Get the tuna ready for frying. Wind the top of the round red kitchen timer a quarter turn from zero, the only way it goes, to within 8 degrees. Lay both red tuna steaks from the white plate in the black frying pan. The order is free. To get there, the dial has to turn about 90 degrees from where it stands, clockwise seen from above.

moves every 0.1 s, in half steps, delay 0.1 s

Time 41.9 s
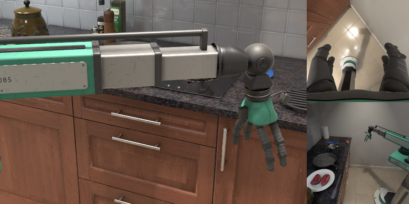C525 R567652504511599503542498409126t518426647i518574647m482574647r482426647e536591499

hold
R500494500
R500482500e500482500
R500464500e500468500
R500450500e498458499
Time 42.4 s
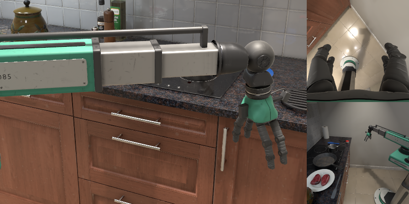C525 R567648504511599503542498409126t518426647i518574647m482574647r482426647e536587499

R500444500e498454499
R500444500e498456499
R500450500e500456500
R500462500e502462501
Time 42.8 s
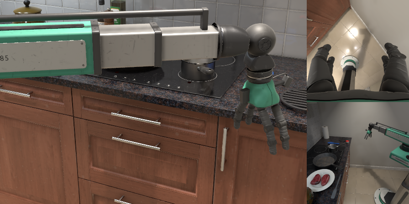C525 R567638504511599503542498409126t518426647i518574647m482574647r482426647e535577498

hold
hold
R500502500
hold
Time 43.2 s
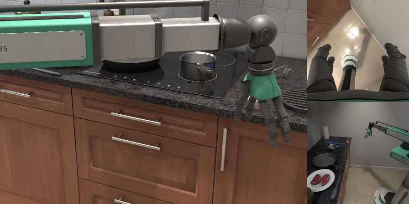C525 R567636504511599503542498409126t518426647i518574647m482574647r482426647e536575499

hold
R503498512498484499500t500505500i500495500m500495500r500505500
R504498524497466496500t500512500i500488500m500488500r500512500
R506498538496450494500t500511500i500489500m500489500r500511500
R508498548494436488500t500509499i500490499m500490499r500510499
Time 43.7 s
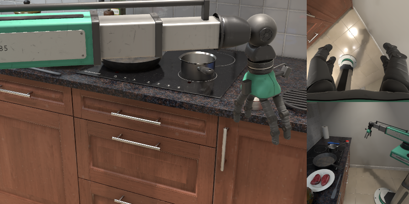C525 R568635508512599503557496418114t518435647i518565647m482565647r482435647e535574502

R510496554493426483500t500506500i500489500m500489500r500511500
R508494557491420478500t500505500i500489500m500489500r500511500
R509492560487420476500t500506500i500488500m500488500r500512500
R509490560485420475500t500507500i500496500m500496500r500504500
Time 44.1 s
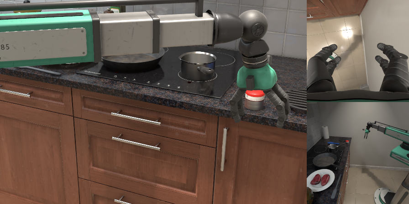C525 R569635518521598506588484455095t518443647i518554647m482554647r482446647e532575509

R511490561484420479500t500508500i500496500m500496500r500504500
R511492561479420483500t500508500i500497500m500497500r500503500
R513496562477420487500t500504500i500486499m500486499r500514499
R512498563476418491500t500499500i500498500m500498500r500502500
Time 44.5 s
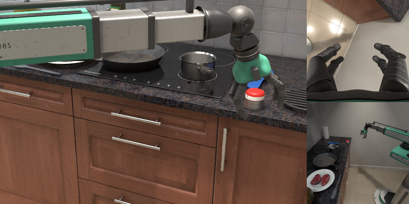C525 R572633532532594509593467516079t518452647i518547647m482547647r482453647e528575519

R511500561476418491500t500502500i500495500m500495500r500505500
R510500562475420492500t500502500i500505500m500505500r500495500
R513500562475420492500
R513500562476418491500
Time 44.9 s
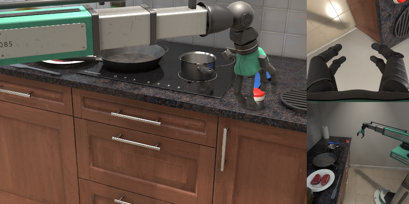C525 R574632545532594512563470571071t518454647i518541647m482541647r482459647e531575530

R511500561476418491500
R510500562476418491500
R513502562476420495500
R514506562476420499500
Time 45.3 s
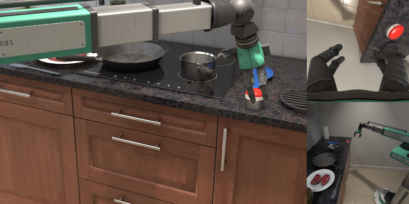C525 R577632559531594513507484598074t518455647i518545646m482545646r482455646e535575541

R514508562479418503500
R513510562480418506500
R513510560480418508500
R513508560484418510500
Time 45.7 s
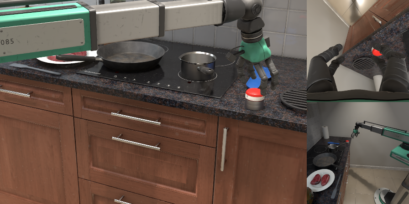C525 R579634573521597513448500585074t518455647i518545646m482545646r482455646e544575554

R512504557488422507500
R510502549491432505500
R507502537495448502500
R506502525496466498500
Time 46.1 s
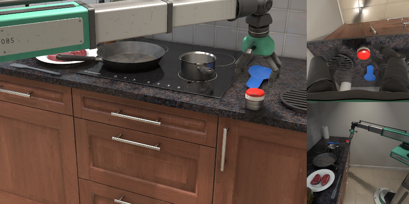C525 R581635585509599512410503543074t518455647i518545646m482545646r482455646e554574566

R502500514499482497500
R501498507501490498500
hold
hold
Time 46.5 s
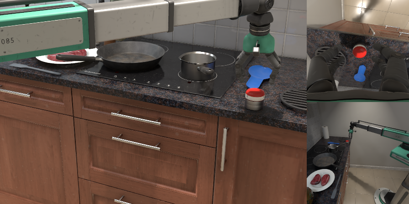C525 R582635589508599512404504526074t518455647i518545646m482545646r482455646e555575569

hold
R505502527493492505500
R512504554485486508500
R517504566482482509500
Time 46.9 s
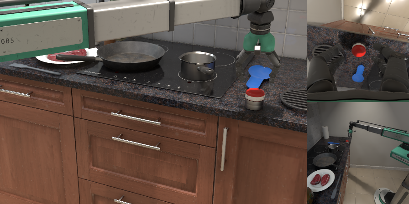C525 R583636595504600507402503520074t518455647i518545646m482545646r482455646e559575578

R514500558485484508500
R508498535491490505500
R501500512
hold
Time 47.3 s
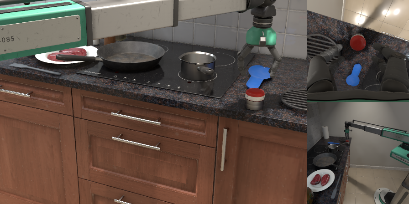C525 R585636603500600500401500513074t518455647i518545646m482545646r482455646e564574589

hold
hold
R500510500e502510501
R500526500e502526501
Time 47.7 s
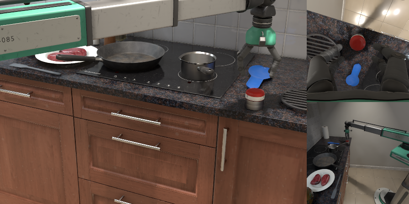C525 R585636602500600500401500513074t518455647i518545646m482545646r482455646e564574589

R502542501e502538501
R502552501e502544501
R500558500e502544501
R498558499e500544500
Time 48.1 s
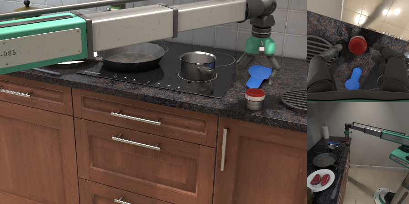C525 R585646602500600500401500513074t518455647i518545646m482545646r482455646e564585589

R500556500e500544500
R500548500e502544501
R500532500e502532501
hold
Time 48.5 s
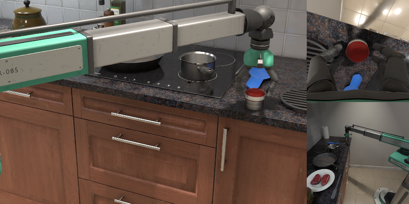C525 R585655602500600500401500513074t518455647i518545646m482545646r482455646e564594589

hold
hold
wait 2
Rt500508500i500491500m500491500r500509500
Rt500512500i500488500m500488500r500512500
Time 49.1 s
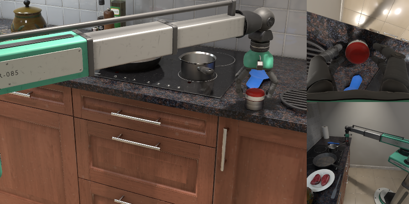C525 R585655602500600500401500513074t518455647i518545646m482545646r482455646e564594589

Rt500512500i500488500m500488500r500512500
Rt500512500i500488500m500488500r500512500
Rt500502500i500498500m500498500r500502500
Rt500507498i500490498m500489498r500511498
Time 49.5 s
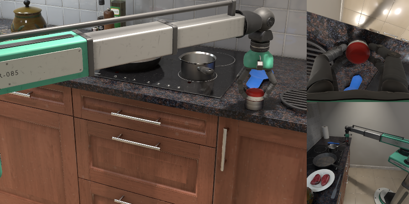C525 R585655602500600500401500513049t518468647i518532647m482533647r482467647e564594589

Rt500514495i500479494m500479494r500521494
Rt500518495i500474492m500474492r500526492
Rt500517495
R500500500
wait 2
R500502500
R500506500
R500506500
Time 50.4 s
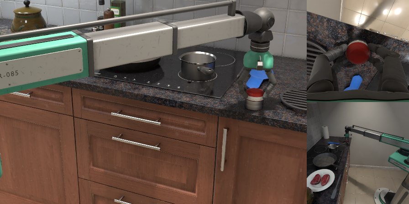C525 R585655602500600500401500513045t519469646i518530646m482531646r482469646e564594589

R500506500
hold
hold
R502504501499524502500
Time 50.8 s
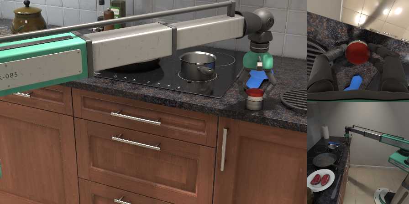C525 R584656602501600500401500513045t519469646i518530645m482530646r482469646e564595589

R502504501499550502500
R500504500499578502500
R500504500500598500500
R500504500500608500500
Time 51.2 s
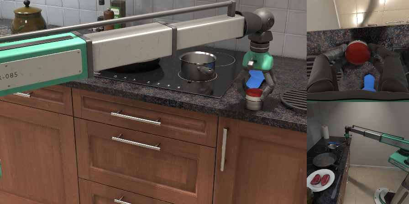C525 R584656602500600500416500554045t519469646i518530645m482530645r482469646e564595589

R500504500499610502500
R500504500501610503500
R500504500502606501500
R500504500500586500500
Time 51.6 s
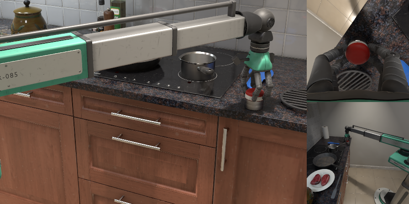C525 R585656602500600500481500598045t519469646i518530645m482530646r482469646e564595589

R500504500499562502500
R500504500499534502500
hold
R500504500500504500500
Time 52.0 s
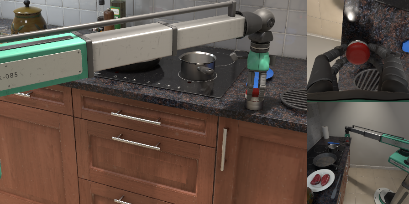C525 R585656602500600500519500598045t519470646i518530645m482531645r482469645e564595589

hold
hold
R504504502
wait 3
Rt500514497i500479495m500479495r500521495
R502504501t500506499i500491499m500491499r500509499
R500504500t500499500i500500501m500501500r500499500
Rt500498500i500501500m500502500r500498500
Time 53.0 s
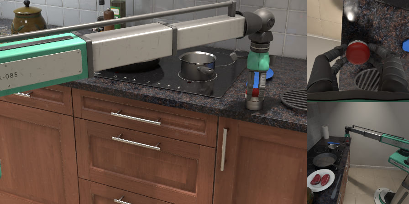C525 R585656602500600500519500598046t519469646i518531646m482531646r482469646e564595589

Rt500497500i500502500m500502500r500497500
Rt500496500i500503500m500503500r500497500
Rt500490500i500511500m500510500r500490500
Rm500510501r500491501
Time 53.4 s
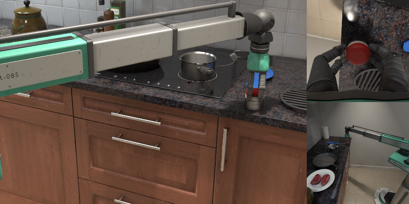C525 R585656602500600500520500598054t519465646i518534646m482535646r482465646e564595589

Rt499494501
hold
Rm500501500
Ri500500501r500499500
hold
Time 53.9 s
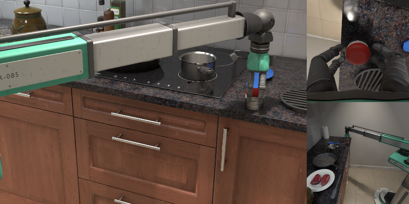C525 R585656602500600500520500598071t518457647i518544647m482544647r482457647e564595589

hold
R500498500
R500486500e500486500
R500470500e500470500
R500454500e500460500
R500446500e500456500
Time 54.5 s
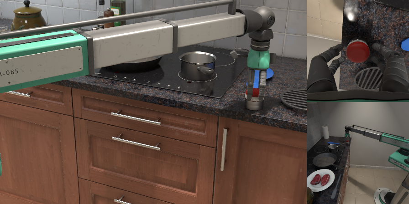C525 R585653602500600500520500598071t518457647i518543647m482544647r482457647e564592589

R500442500e500456500
R500444500e500456500
R500444500e500456500
R500450500e500456500
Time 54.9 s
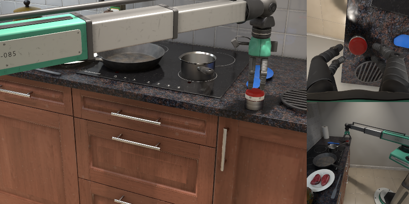C525 R585643602500600500520500598071t518457647i518543647m482544647r482457647e564581589

R500464500e500464500
hold
hold
hold
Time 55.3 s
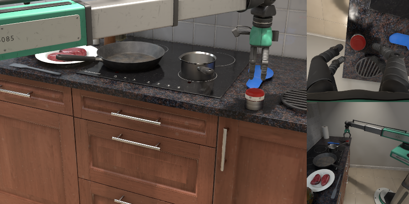C525 R585636602500600500520500598071t518457647i518543647m482544647r482457647e564574589

hold
hold
R484500510502492501500t500493500i500507500m500506500r500493500
R467500522503482499500t500485500i500515500m500515500r500485500
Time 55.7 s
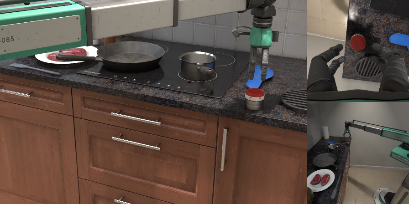C525 R584636603500600500519500598071t518456647i518543647m482544647r482457647e564574589

R451498532504476495500t500482500i500518500m500518500r500482500
R442498537505472494500
R434500539507468490500
R434498541508466488500
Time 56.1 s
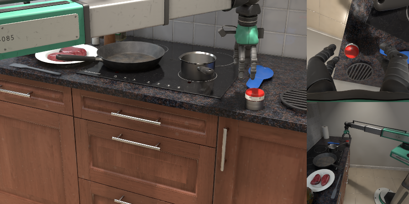C525 R573636610503600504500496600108t518438647i518561647m482561647r482439647e553574592

R434496541509466486500r500499500
R435496542510466485500
R434494539509468482500
R434492539509468482500
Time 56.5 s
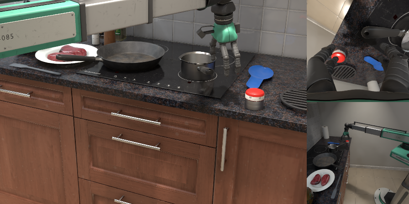C525 R559635619512598512473491596109t518437647i518562647m482562647r482437647e535574595

R434492541509468482500
R435492542506468483500
R433490543506468483500
R433490543503466484500
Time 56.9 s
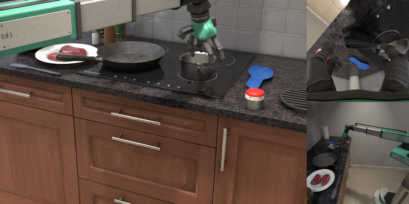C525 R544633628521595521449492586109t518437647i518562647m482562647r482437647e516574597

R430492544502466486500
R428496548499464488500
R426498548495464491500
R427500549495464491500
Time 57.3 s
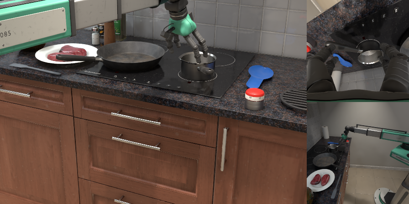C525 R529632638524593528428498569109t518437647i518562647m482562647r482437647e499574602

R427500549495464493500
R426500547495464493500
R426500548495464493500
R426500548495464493500
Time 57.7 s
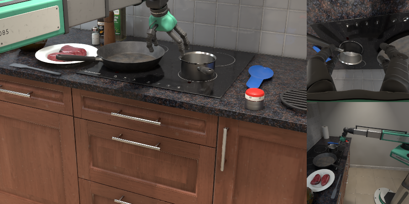C525 R510631651522593530410507544109t518437647i518562647m482562647r482437647e483574611

R427500549495464493500
R428500548495464493500
R426500547495464493500
R426500548497464492500
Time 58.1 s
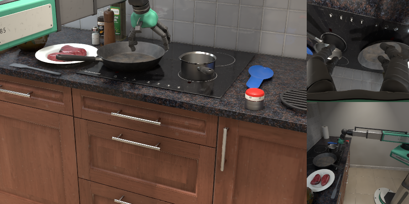C525 R494632661519593532402514517109t518437647i518562647m482562647r482437647e470574620

R425500550497464492500
R427500549495464493500
R428502548494464495500
R428504548493464497500
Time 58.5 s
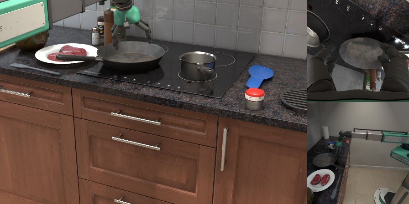C525 R477632672515593533402520490109t518437647i518562647m482562647r482437647e458574629

R430506548492464498500
R433508548488464501500
R434508546488464503500
R434508546487466505500
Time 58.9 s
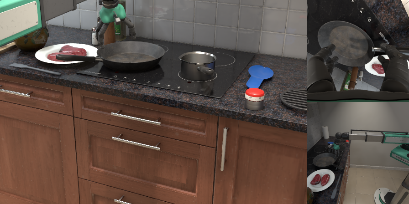C525 R464633681508595529408518465109t518437647i518562647m482562647r482437647e451574638

R436508545488466507500
R438506546487464509500
R436506545487464509500
R436504545489466508500
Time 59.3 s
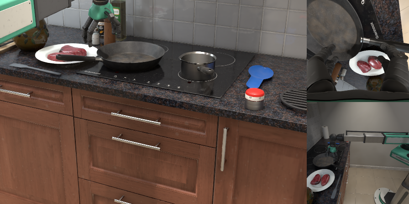C525 R449635690496598520420509440109t518437647i518562647m482562647r482437647e445574652

R434502546491466509500
R434500544494466508500
R437500543495466506500
R443500539497470505500
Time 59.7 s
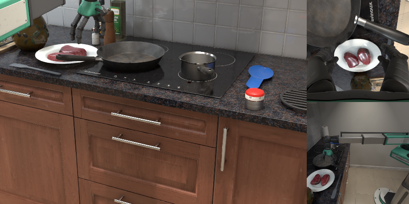C525 R434635700487598512438501421109t518437647i518562647m482562647r482437647e437574667

R457500530501478503500
R471498519502484501500
R484498510502490501500
R493500505
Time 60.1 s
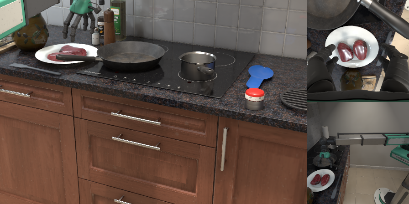C525 R425635706483598509452500412109t518437647i518562647m482562647r482437647e430574676

R496500503
R497500501500500500500
R500500500
hold
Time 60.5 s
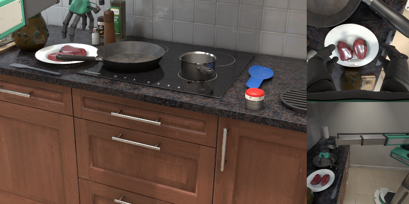C525 R425635706483598509453500412109t518437647i518562647m482562647r482437647e430574676

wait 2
R487502500491496496500t500509500i500493500m500492500r500508500
R474504499482494491500t500504500i500498500m500497500r500503500
R470504499480492490500t500508501i500489502m500488502r500512502
R472502498480492490500t500501500i500496500m500495500r500504500
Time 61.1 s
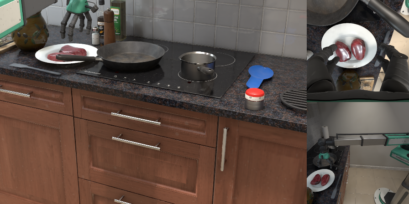C525 R421635705487599500455495411100t518443647i518559647m482558647r482442647e424574682

R483500498487496494500i500498499
R493500501t500500499i500500499m500499499r500501499
Rt500502499i500498499
Rt500502500i500500499r500500499
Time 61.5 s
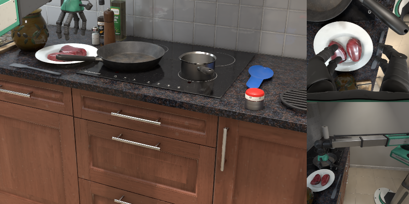C525 R418636705491599493457490410094t518444647i518554647m482552647r482447647e420574685

Rt500508500i500488500m500487500r500512500
R500508500t500504500i500495500m500495500r500505500e502508501
R501522498t501500500i500501500m500503500r500498500e502524501
R500540500t500497500r500494500e500536500
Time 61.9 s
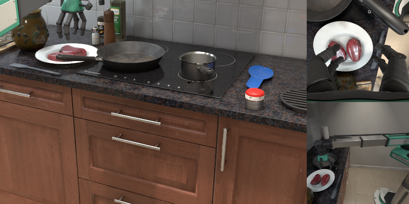C525 R418636705491599493457490410080t518451647i518547647m482545647r482454647e420575685

R502552501e500544500
R500558500e498544499
R500558500e498544499
R500556500e500544500
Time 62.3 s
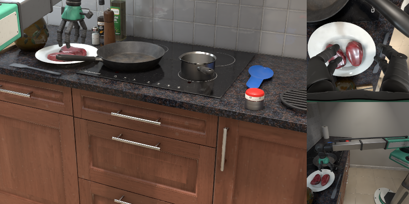C525 R418646705491599493457490410088t518448647i518552647m482552647r482448647e420587684

R500556500e500544500
R500554500e500544500
R500544500e501544503
R500528500e503528504
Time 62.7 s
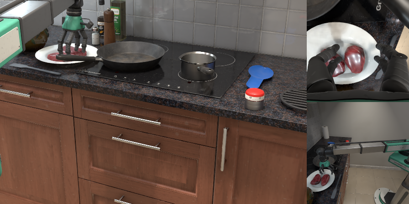C525 R418655705491599493457490410088t518448647i518552647m482552647r482448647e420594684

hold
hold
R491498496
R481500493
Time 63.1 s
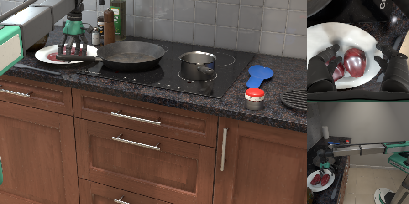C525 R418659705491599493457490410088t518448647i518552647m482552647r482448647e420598684

R469500487
R461500484
R458500482
R460500481r500503500
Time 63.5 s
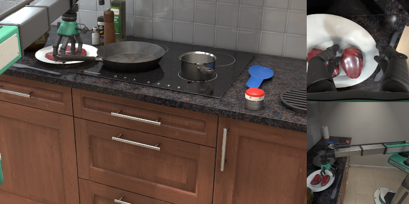C525 R411659702491599493457490410088t518448647i518552647m482552647r482446647e413598681

R468500484
R476500491r500504500
R492500498
R505500504r500503500
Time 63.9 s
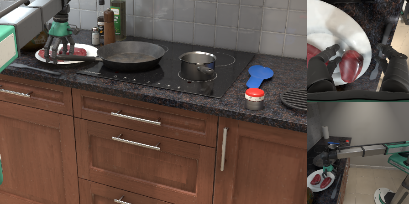C525 R405659699491599493457490410088t518448647i518552647m482552647r482447646e408598679

R506500505
R505500504
Rr500500501
Rr500499500
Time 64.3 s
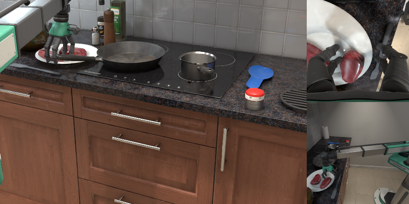C525 R406659700491599493457490410088t518448647i518552647m482552647r482449646e409598679

Rr500499500
hold
R499500502t500502500i500498500m500498500r500501500
R494500513497506501500t500505500i500493500m500494500r500507500
R488500525495514502500t500502500i500498500m500498500r500502500
R478500536492522503500t500506500i500491500m500492500r500509500
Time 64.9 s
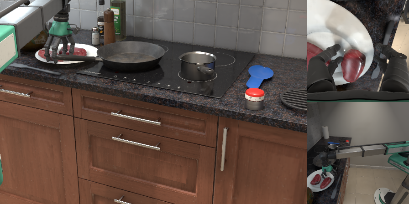C525 R405659703490599491453488413081t518451647i518548647m482548647r482452647e409598683

R468498538492526503500t500499500i500502500m500501500r500498500
R462496533492528503500m500502500
R461496526494526504500
R470498521496516503500
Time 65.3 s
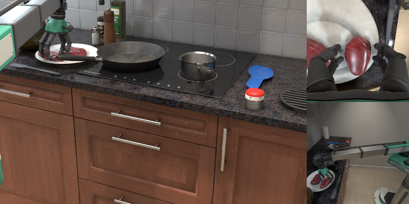C525 R397658710486598488437482425083t518451647i518549647m482549647r482451647e404598692

R481500515
hold
R499500502
hold
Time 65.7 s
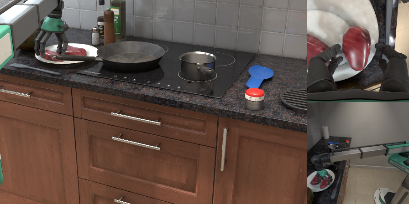C525 R395658712485598488435481426083t518450647i518549647m482549647r482451647e402598694

hold
R500504500
R500510500
R500512500
R500508500
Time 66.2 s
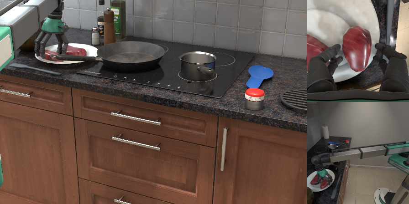C525 R395659712485598488435481426083t518450647i518549647m482549647r482451647e402599694

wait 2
Rt500504500i500497500m500498500r500503500
Rt500506500i500495500m500496500r500505500
Ri500495500m500496500r500505500
Ri500495500m500496500r500505500
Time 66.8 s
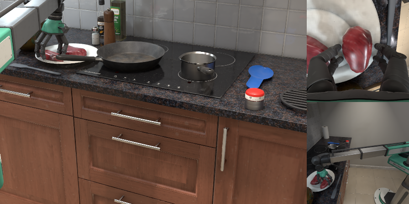C525 R394660712485598488435481426078t518454647i518547646m482548647r482453647e402600694

Ri500495500m500495500r500505500
Ri500495500m500495500r500505500
Rt500503500i500495500m500495500r500505500
Rt500505500i500495500m500495500r500505500
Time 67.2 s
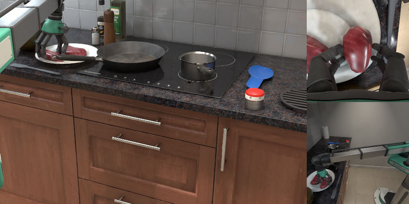C525 R395660712485598488435481426072t518455647i518542647m482542647r482458647e402600694

Ri500495500m500495500r500505500
Rt500505500i500495500m500495500r500505500
Rt500505500m500495500r500505500
Ri500495500m500495500
Rt500505500i500499500r500505500
Rm500495500
Rt500505500r500505500
Ri500500499
Rt500505500m500494500r500500499
Rt500500499m500494499
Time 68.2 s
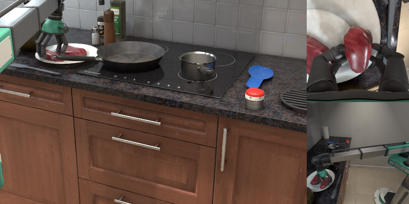C525 R395660712485598488435481426067t518460647i518543646m482538647r482461647e402600694

Ri500499500
Rt500501499m500498499r500501500
Rt500507500i500493501m500494499r500507500
Rt500509499i500490499m500490498r500511499
Ri500491499r500510499
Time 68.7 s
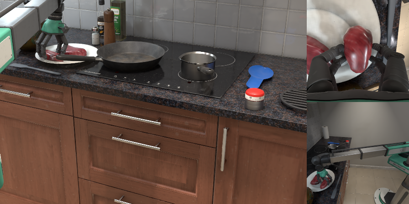C525 R394660712485598488435481426064t518461647i518540647m482536647r482462646e402600694

Rt500507499i500491499r500509499
Rt500507500m500491499r500509499
Rm500491499
Rt500507499i500492499m500490499r500509499
Rt500507499
R500492500i500491500r500509499e500492500
R500478500t500507499e500478500
R500460500i500491499m500490498r500509499e502464501
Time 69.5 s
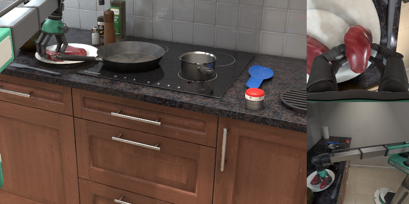C525 R395659712485598488435481426059t518463647i518538646m482534647r482465646e402599694

R500448500e504456502
R500442500t500507499e505456503
R500444500e504456502
R500452500e501456498
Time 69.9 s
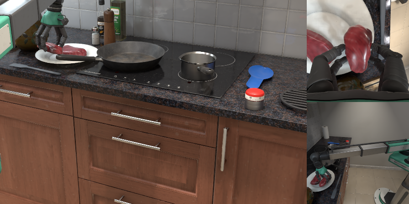C525 R394649712484598487435480426058t518463647i518537646m482533646r482465647e403587695

R501466498e497466496
hold
R500500500
hold
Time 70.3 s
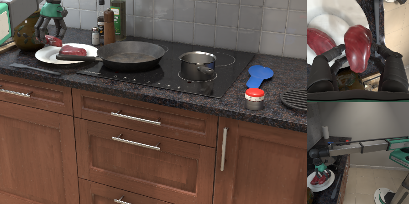C525 R395643711485598488435481426058t518463647i518537646m482533646r482465647e402583694

hold
hold
R521502499505504498500t500507499
R541502498511508496500r500509499
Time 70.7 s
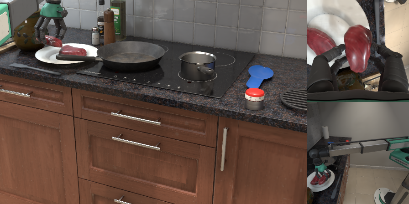C525 R396644712485598490434483427058t518464647i518537646m482533646r482465647e403583693

R555504496516512494500
R558504495522514491500
R559500493527514486500t500507499
R563496493528514484500i500492499
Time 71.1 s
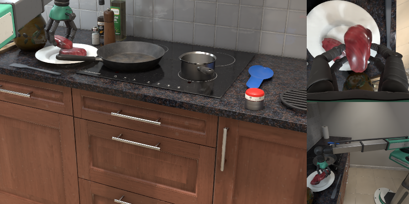C525 R407645711490599503428495431058t518464647i518537646m482533646r482465647e410583686

R570494494528516484500
R576492494527518486500t500507499
R587492495518518491500
R596496495509518495500
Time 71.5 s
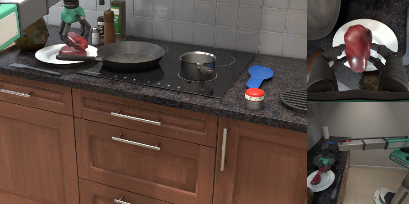C525 R423643711502597523420516442057t518464647i518537646m482533646r482466647e417583673

R601500498504520500500t500507499
R601500498502520501500
R602500496500520500500
R600500495499520502500m500490499
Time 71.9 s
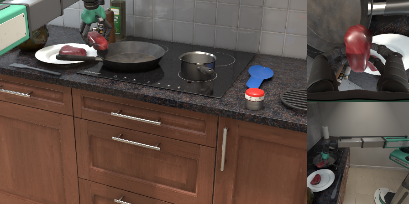C525 R446643710506597525413517455057t518464647i518537646m482533646r482466647e434583670

R600502495497520507500
R601502498495520511500r500509498
R603504498493518514500t500507499i500491499m500490498
R599504497494518517500
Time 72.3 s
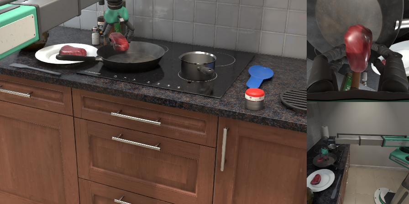C525 R471643710502598521405509469057t518464647i518537646m482533647r482466647e461583673

R590502497498516514500
R575500496499514511500
R555498497500510504500
R537498498502506501500
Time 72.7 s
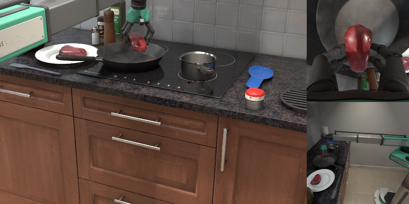C525 R486644709496598520402500479057t518465647i518537646m482532647r482466646e477583674

R516498499
R504498500500502500500
hold
hold
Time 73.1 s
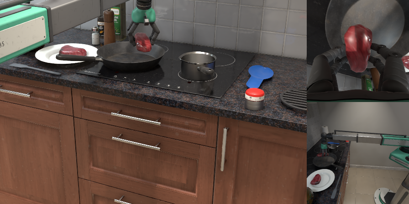C525 R490643709496598520402500481057t518465647i518537646m482532647r482466646e482583674

hold
R499510497e501512498
R500526500e501528498
R500542500e501538503
R500552500e501544503
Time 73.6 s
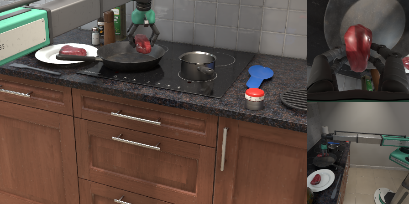C525 R490647709496598520402500481057t518465647i518537646m482532647r482466646e481588674

R500556500e500544504
R500554500e501544503
R500546500e501544498
R500530500e501532494
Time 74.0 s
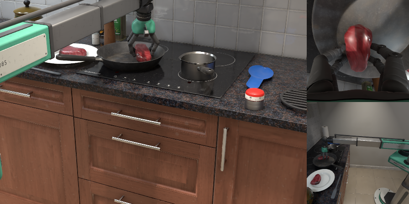C525 R490657709496598520402500481057t518465647i518537646m482532647r482466646e481598674

hold
Rt500507499
hold
hold
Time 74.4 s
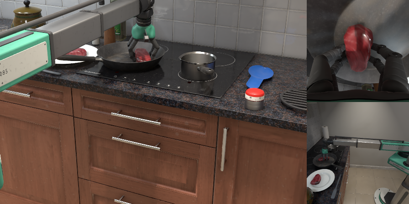C525 R490660709496598520402500481056t518465646i518537646m482532647r482466646e481600674

hold
Rt500502500i500496500m500496500r500503500
Rt500493500i500505500m500507500r500493500
Rt500488500i500511500m500515500r500487500
Rt500489500i500510500m500514499r500487500
Rt500492500i500508500r500491500
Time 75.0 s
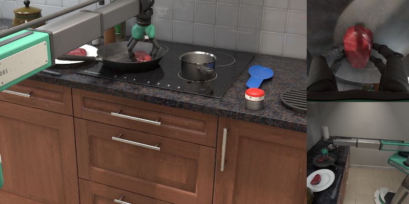C525 R490660709496598520402500481073t518456647i518544647m482542647r482457647e481600674

Rt500497500i500503500m500504500
Rm500501500r500499500
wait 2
R500496500
R500484500e500484500
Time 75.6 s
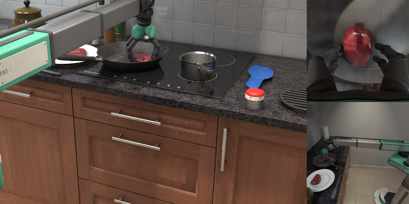C525 R490660709496598521402500481082t518451647i518549647m482549647r482451647e481599674

R500466500e501468498
R498452499e502458496
R498446499e501456494
R500444500e502456496
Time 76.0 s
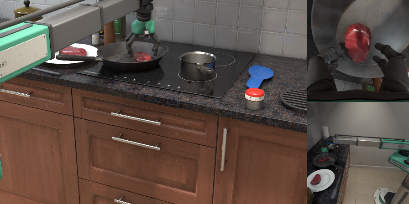C525 R490654709496598521402500481082t518451647i518549647m482549647r482451647e481594674

R502450501e501456498
R500462500e501460503
R500480500e501480503
hold
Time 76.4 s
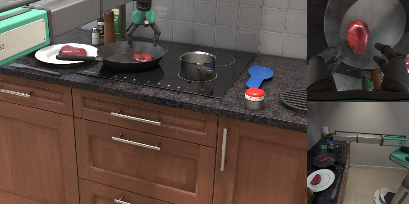C525 R490644709496598521402500481082t518451647i518549647m482549647r482451647e481584674

hold
hold
hold
R480500506501494498500
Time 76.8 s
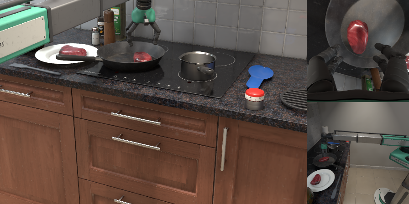C525 R490643709496598521402500481082t518451647i518549647m482549647r482451647e481583674

R456500512501486494500
R438498519502480486500
R428498521507478481500
R419494521508476479500
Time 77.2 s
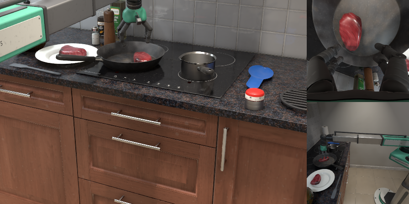C525 R480643712501598522405508470082t518451647i518549647m482549647r482451647e472583675

R414492523508474479500
R406494528505470485500
R404498529503468490500
R403500531501468494500
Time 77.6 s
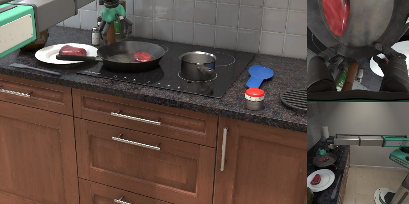C525 R458642718508596528417522449082t518451647i518549647m482549647r482451647e446583677

R401500530498468495500
R401502530497468496500
R404504529495468497500
R408506529489468499500
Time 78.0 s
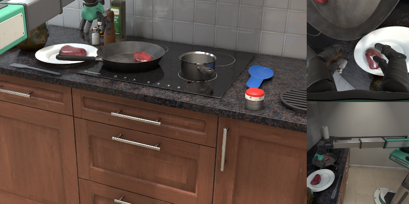C525 R436642724505596527432523430082t518451647i518549647m482549647r482451647e428583683

R413508529484470501500
R421510526481472502500
R431508522484476501500
R445504518489482499500
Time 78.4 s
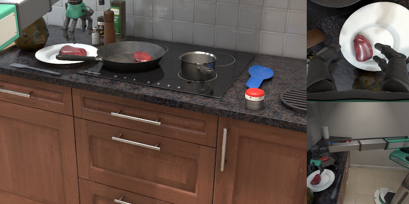C525 R418644730500599516449513415082t518451647i518549647m482549647r482451647e415583695

R461500512494486499500
R478500505
R492500503500496500500
R497500501
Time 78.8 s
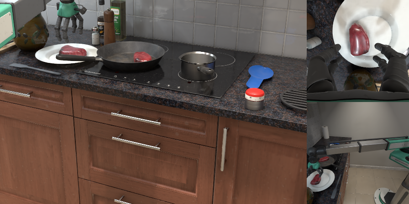C525 R412644731499599513455511411082t518451647i518549647m482549647r482451647e410583699

hold
hold
hold
R502504501
R500518500e501518503
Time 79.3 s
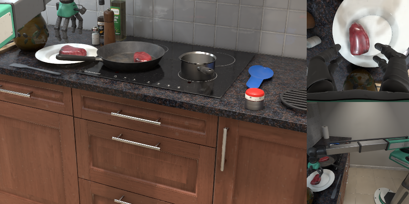C525 R412644731499599513455511411082t518451647i518549647m482549647r482451647e410583699

R500534500e499534502
R500548500e499542502
R500554500e500544504
R500556500e500544504
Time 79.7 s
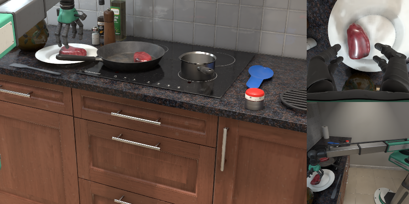C525 R412653731499599513455511411082t518451647i518549647m482549647r482451647e410592699

R500552500e499544502
R500540500e501540498
hold
R500504500
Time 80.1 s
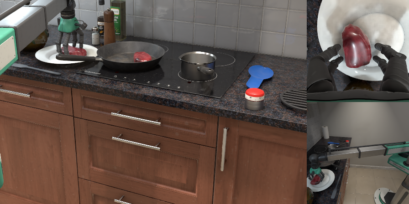C525 R412661731499599513455511411082t518451647i518549647m482549647r482451647e410600699

hold
hold
R493500492
R486500482
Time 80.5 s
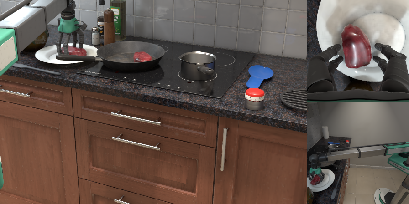C525 R411661731499599513455511411082t518451647i518549647m482549647r482451647e409600698

R486500478
R487500476t500501500
R487500476
R487500476
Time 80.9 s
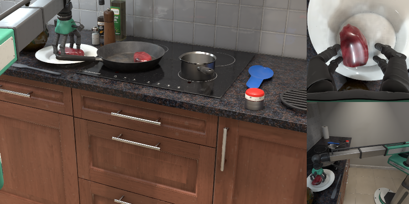C525 R409661726499599513455511411083t518451647i518549647m482549647r482451647e407600694

R491500482
R495500493498500499500t500502500
R502500505496500500500r500501500
R508502515493500501500
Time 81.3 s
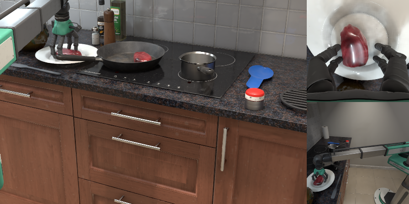C525 R407661724500599512455511411082t518451647i518549647m482549647r482451647e406600691

R508502515489500504500
R504502511488500503500t500499500
R502500505488500501500
R501500503490500502500
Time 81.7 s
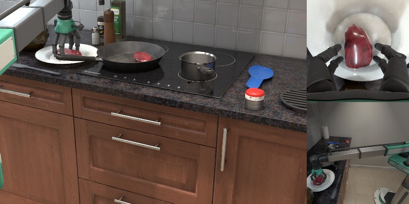C525 R409661726498600504455503411081t518452647i518549647m482549647r482451647e408600698

hold
hold
hold
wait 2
R500504500
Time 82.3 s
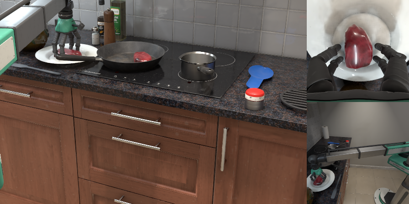C525 R409661726497600501455500411082t518452647i518549647m482549647r482451647e408600701

R500508500
R500508500
hold
hold
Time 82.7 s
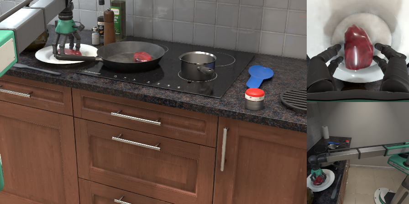C525 R409663726497600501455500411082t518452647i518549647m482549647r482451647e408601701

Rm500499500
Rt500504500i500495500m500495500r500504500
hold
Rt500504500m500495500r500504500
Ri500495500m500495500r500505500
Rt500503500i500495500m500495500
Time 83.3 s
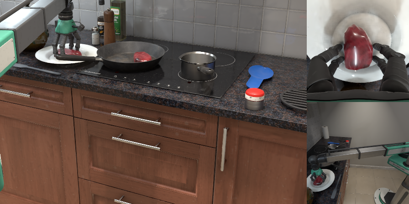C525 R409663726497600501455500411074t518455647i518545647m482546647r482454647e408601701

Rt500504500i500495500m500495500r500505500
Rt500505500i500495500m500495500
Rt500505500i500495500
Rt500505500m500495500r500505500
Rt500505500i500495500
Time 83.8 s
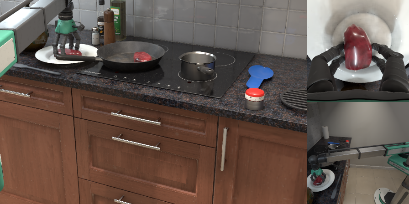C525 R409663726497600501455500411064t518461647i518540647m482543647r482457647e408601701

Rt500505500
Rt500505500m500495500
Rt500505500
Rt500500499i500500499r500505500
hold
Rm500500499
Rt500501500i500499500m500499500r500501500
Rt500505500i500493500m500493500r500506499
Rt500507500i500490500m500489500r500509499
Ri500490499
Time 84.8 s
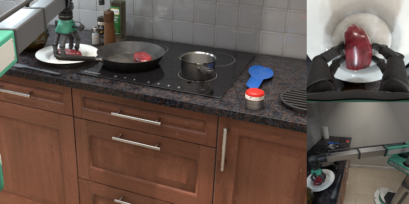C525 R409663726497600501455500411064t518461647i518540647m482543647r482458647e408601701

Rt500507499i500491499m500490499r500510499
Rt500507499i500491499m500490499
Ri500491499
Rt500507499i500491499m500490499r500509499
Ri500491499
R500494500t500507499r500509499
R500480500i500491499r500509499e499482502
R500464500t500507499e499466502
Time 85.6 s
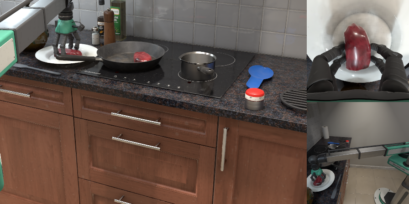C525 R409662726497600501455500411058t518464646i518537647m482539647r482461647e408599701

R500450500i500491499m500490499r500509499e499458502
R500444500e499456502
R500442500r500509499e500456500
R500446500t500507499e500456500
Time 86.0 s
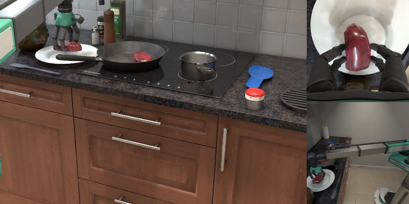C525 R409652726497600501455500411057t518464646i518536647m482539647r482461647e408589701

R500456500i500491499e497458501
R500474500
Rr500509499
hold
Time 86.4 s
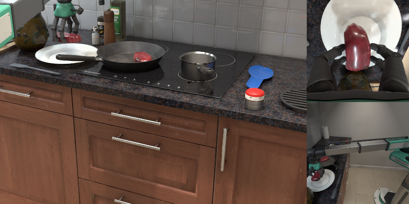C525 R409645726497600501455500411056t518464646i518536647m482539647r482462647e408583701

hold
hold
R514500494503506499500t500507499r500509499
R529500485507514499500
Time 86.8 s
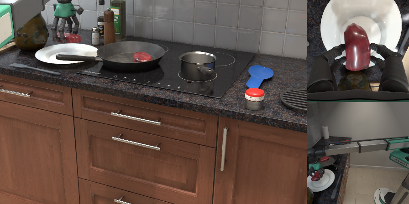C525 R409645726497600501455500411056t518464647i518536647m482539647r482462647e408584701

R541498480516520499500
R544496479521522497500
R549494477524524496500r500509499
R554492475524526496500
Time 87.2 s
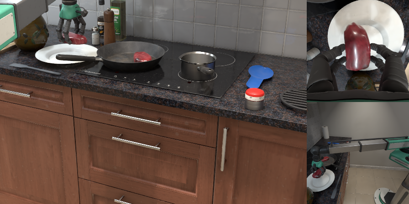C525 R417645723499599512444509418056t518465647i518536647m482539647r482462647e414584691

R563492470519530498500m500490499
R570496469511532501500i500491499r500509499
R575498469506534505500t500507499
R577500468504536506500
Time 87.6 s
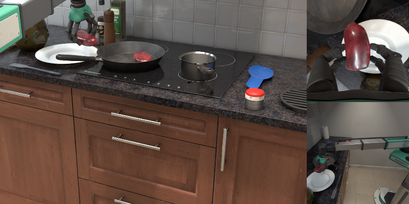C525 R430643717505597525427520434056t518465647i518536647m482538647r482462647e423584678

R578500467499536506500
R576502468497536510500
R572504470495532515500r500509499
R568504473494530517500
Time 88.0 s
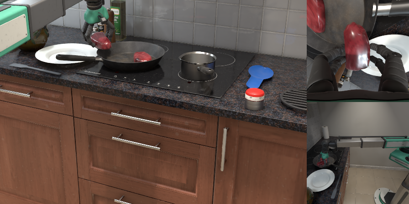C525 R448644710505597524411515457055t518465647i518536647m482538647r482462647e438584672

R562502477494526517500
R552500479496522513500
R538498485497518510500
R526498488500512504500
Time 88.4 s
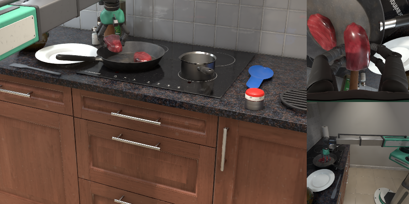C525 R462644705497598519403502477055t518465647i518536647m482538647r482463647e457584669

R512500494501506503500
hold
hold
hold
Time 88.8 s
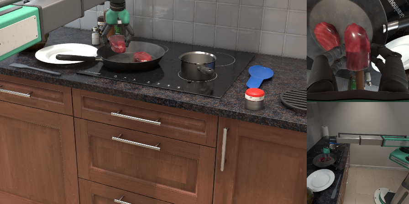C525 R464644704496598520402500481055t518465647i518536647m482538647r482463647e458584668

R501504498e499506497
R501518498e501520498
R500534500e500534500
R500548500e498542504
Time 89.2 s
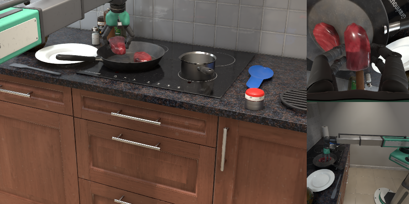C525 R465647704496598520402500481055t518465647i518536647m482538647r482463647e458585668

R500554500e498544504
R500554500e498544504
R500548500e500544500
R500536500e500538496
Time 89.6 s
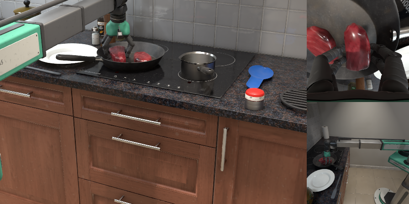C525 R465657704496598519402500481055t518465647i518536647m482538647r482463647e458595668

hold
hold
hold
hold
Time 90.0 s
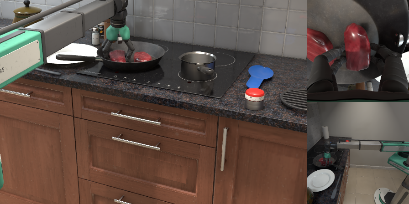C525 R465660704496598520402500481055t518465647i518536647m482538647r482463647e458600668

Rt500507499
Rt500504499i500494499m500493499r500506499
Rt500496500i500503500m500501500r500498500
Rt500488500i500511500m500508500r500491500
Rt500488500i500511500m500509500r500491500
Rt500491500i500509500m500508500r500492500
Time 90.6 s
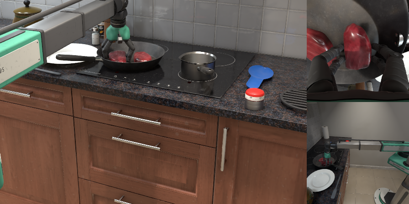C525 R465660704496598520402500481070t519457647i518542647m482543647r482456647e458600668

Rt500497500m500504500r500496500
Ri500502500
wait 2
R500498500
R500488500e500488500
R500472500e500472500
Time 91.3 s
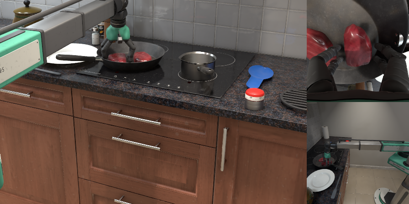C525 R465660704496598520402500481081t519452647i518549647m482549647r482451647e458599668

R500456500e499460497
R500446500e500456496
R500444500e500456496
R500446500e499456497
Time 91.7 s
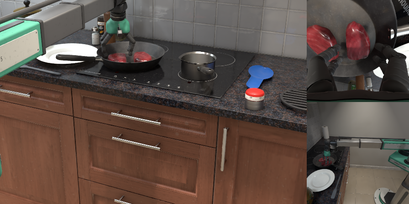C525 R465651704496598521402500481081t519452647i518549647m482549647r482451647e459589668

R500456500e499456502
R500474500e498472504
hold
hold
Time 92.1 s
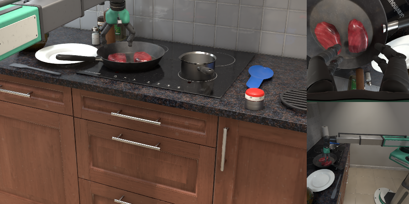C525 R464643704496598520402500481081t519452647i518549647m482549647r482451647e458583668

R510500478504504497500t500494500i500506500m500506500r500494500
R522496455507508495500t500485500i500514500m500514500r500486500
R530494432510512494500t500486500i500514500m500514500r500486500
R536494422511516492500
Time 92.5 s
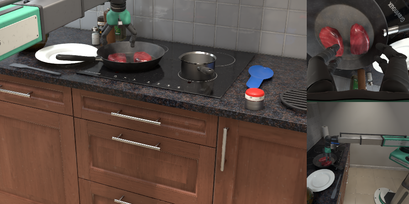C525 R468643697499597523401503485101t519441647i518558647m482558647r482442647e460583657

R538494416511516490500m500504499
R539492419511516490500
R530494439510512494500
R519496460506508496500
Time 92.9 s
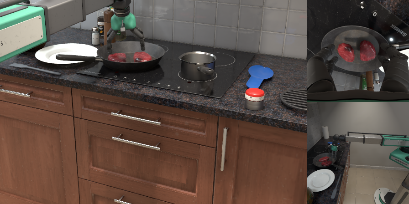C525 R476642682508595530401509496111t519436647i518563647m482564647r482436647e461583640

R509500482
R503500495
hold
hold
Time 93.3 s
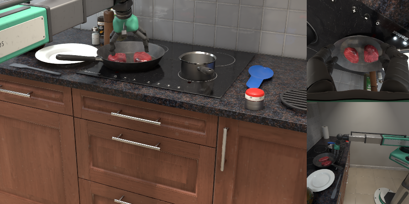C525 R478641676510594533401511500112t519436647i518563647m482564646r482436647e461583634

hold
hold
hold
hold
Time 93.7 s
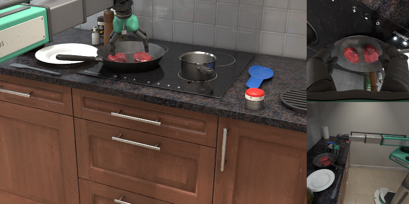C525 R478641676510594533401511500112t519436647i518563647m482564646r482436647e461583634

hold
hold
hold
hold
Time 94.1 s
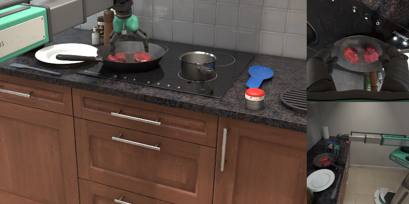C525 R478641676510594533401511500112t519436647i518563647m482564646r482436647e461583634

done
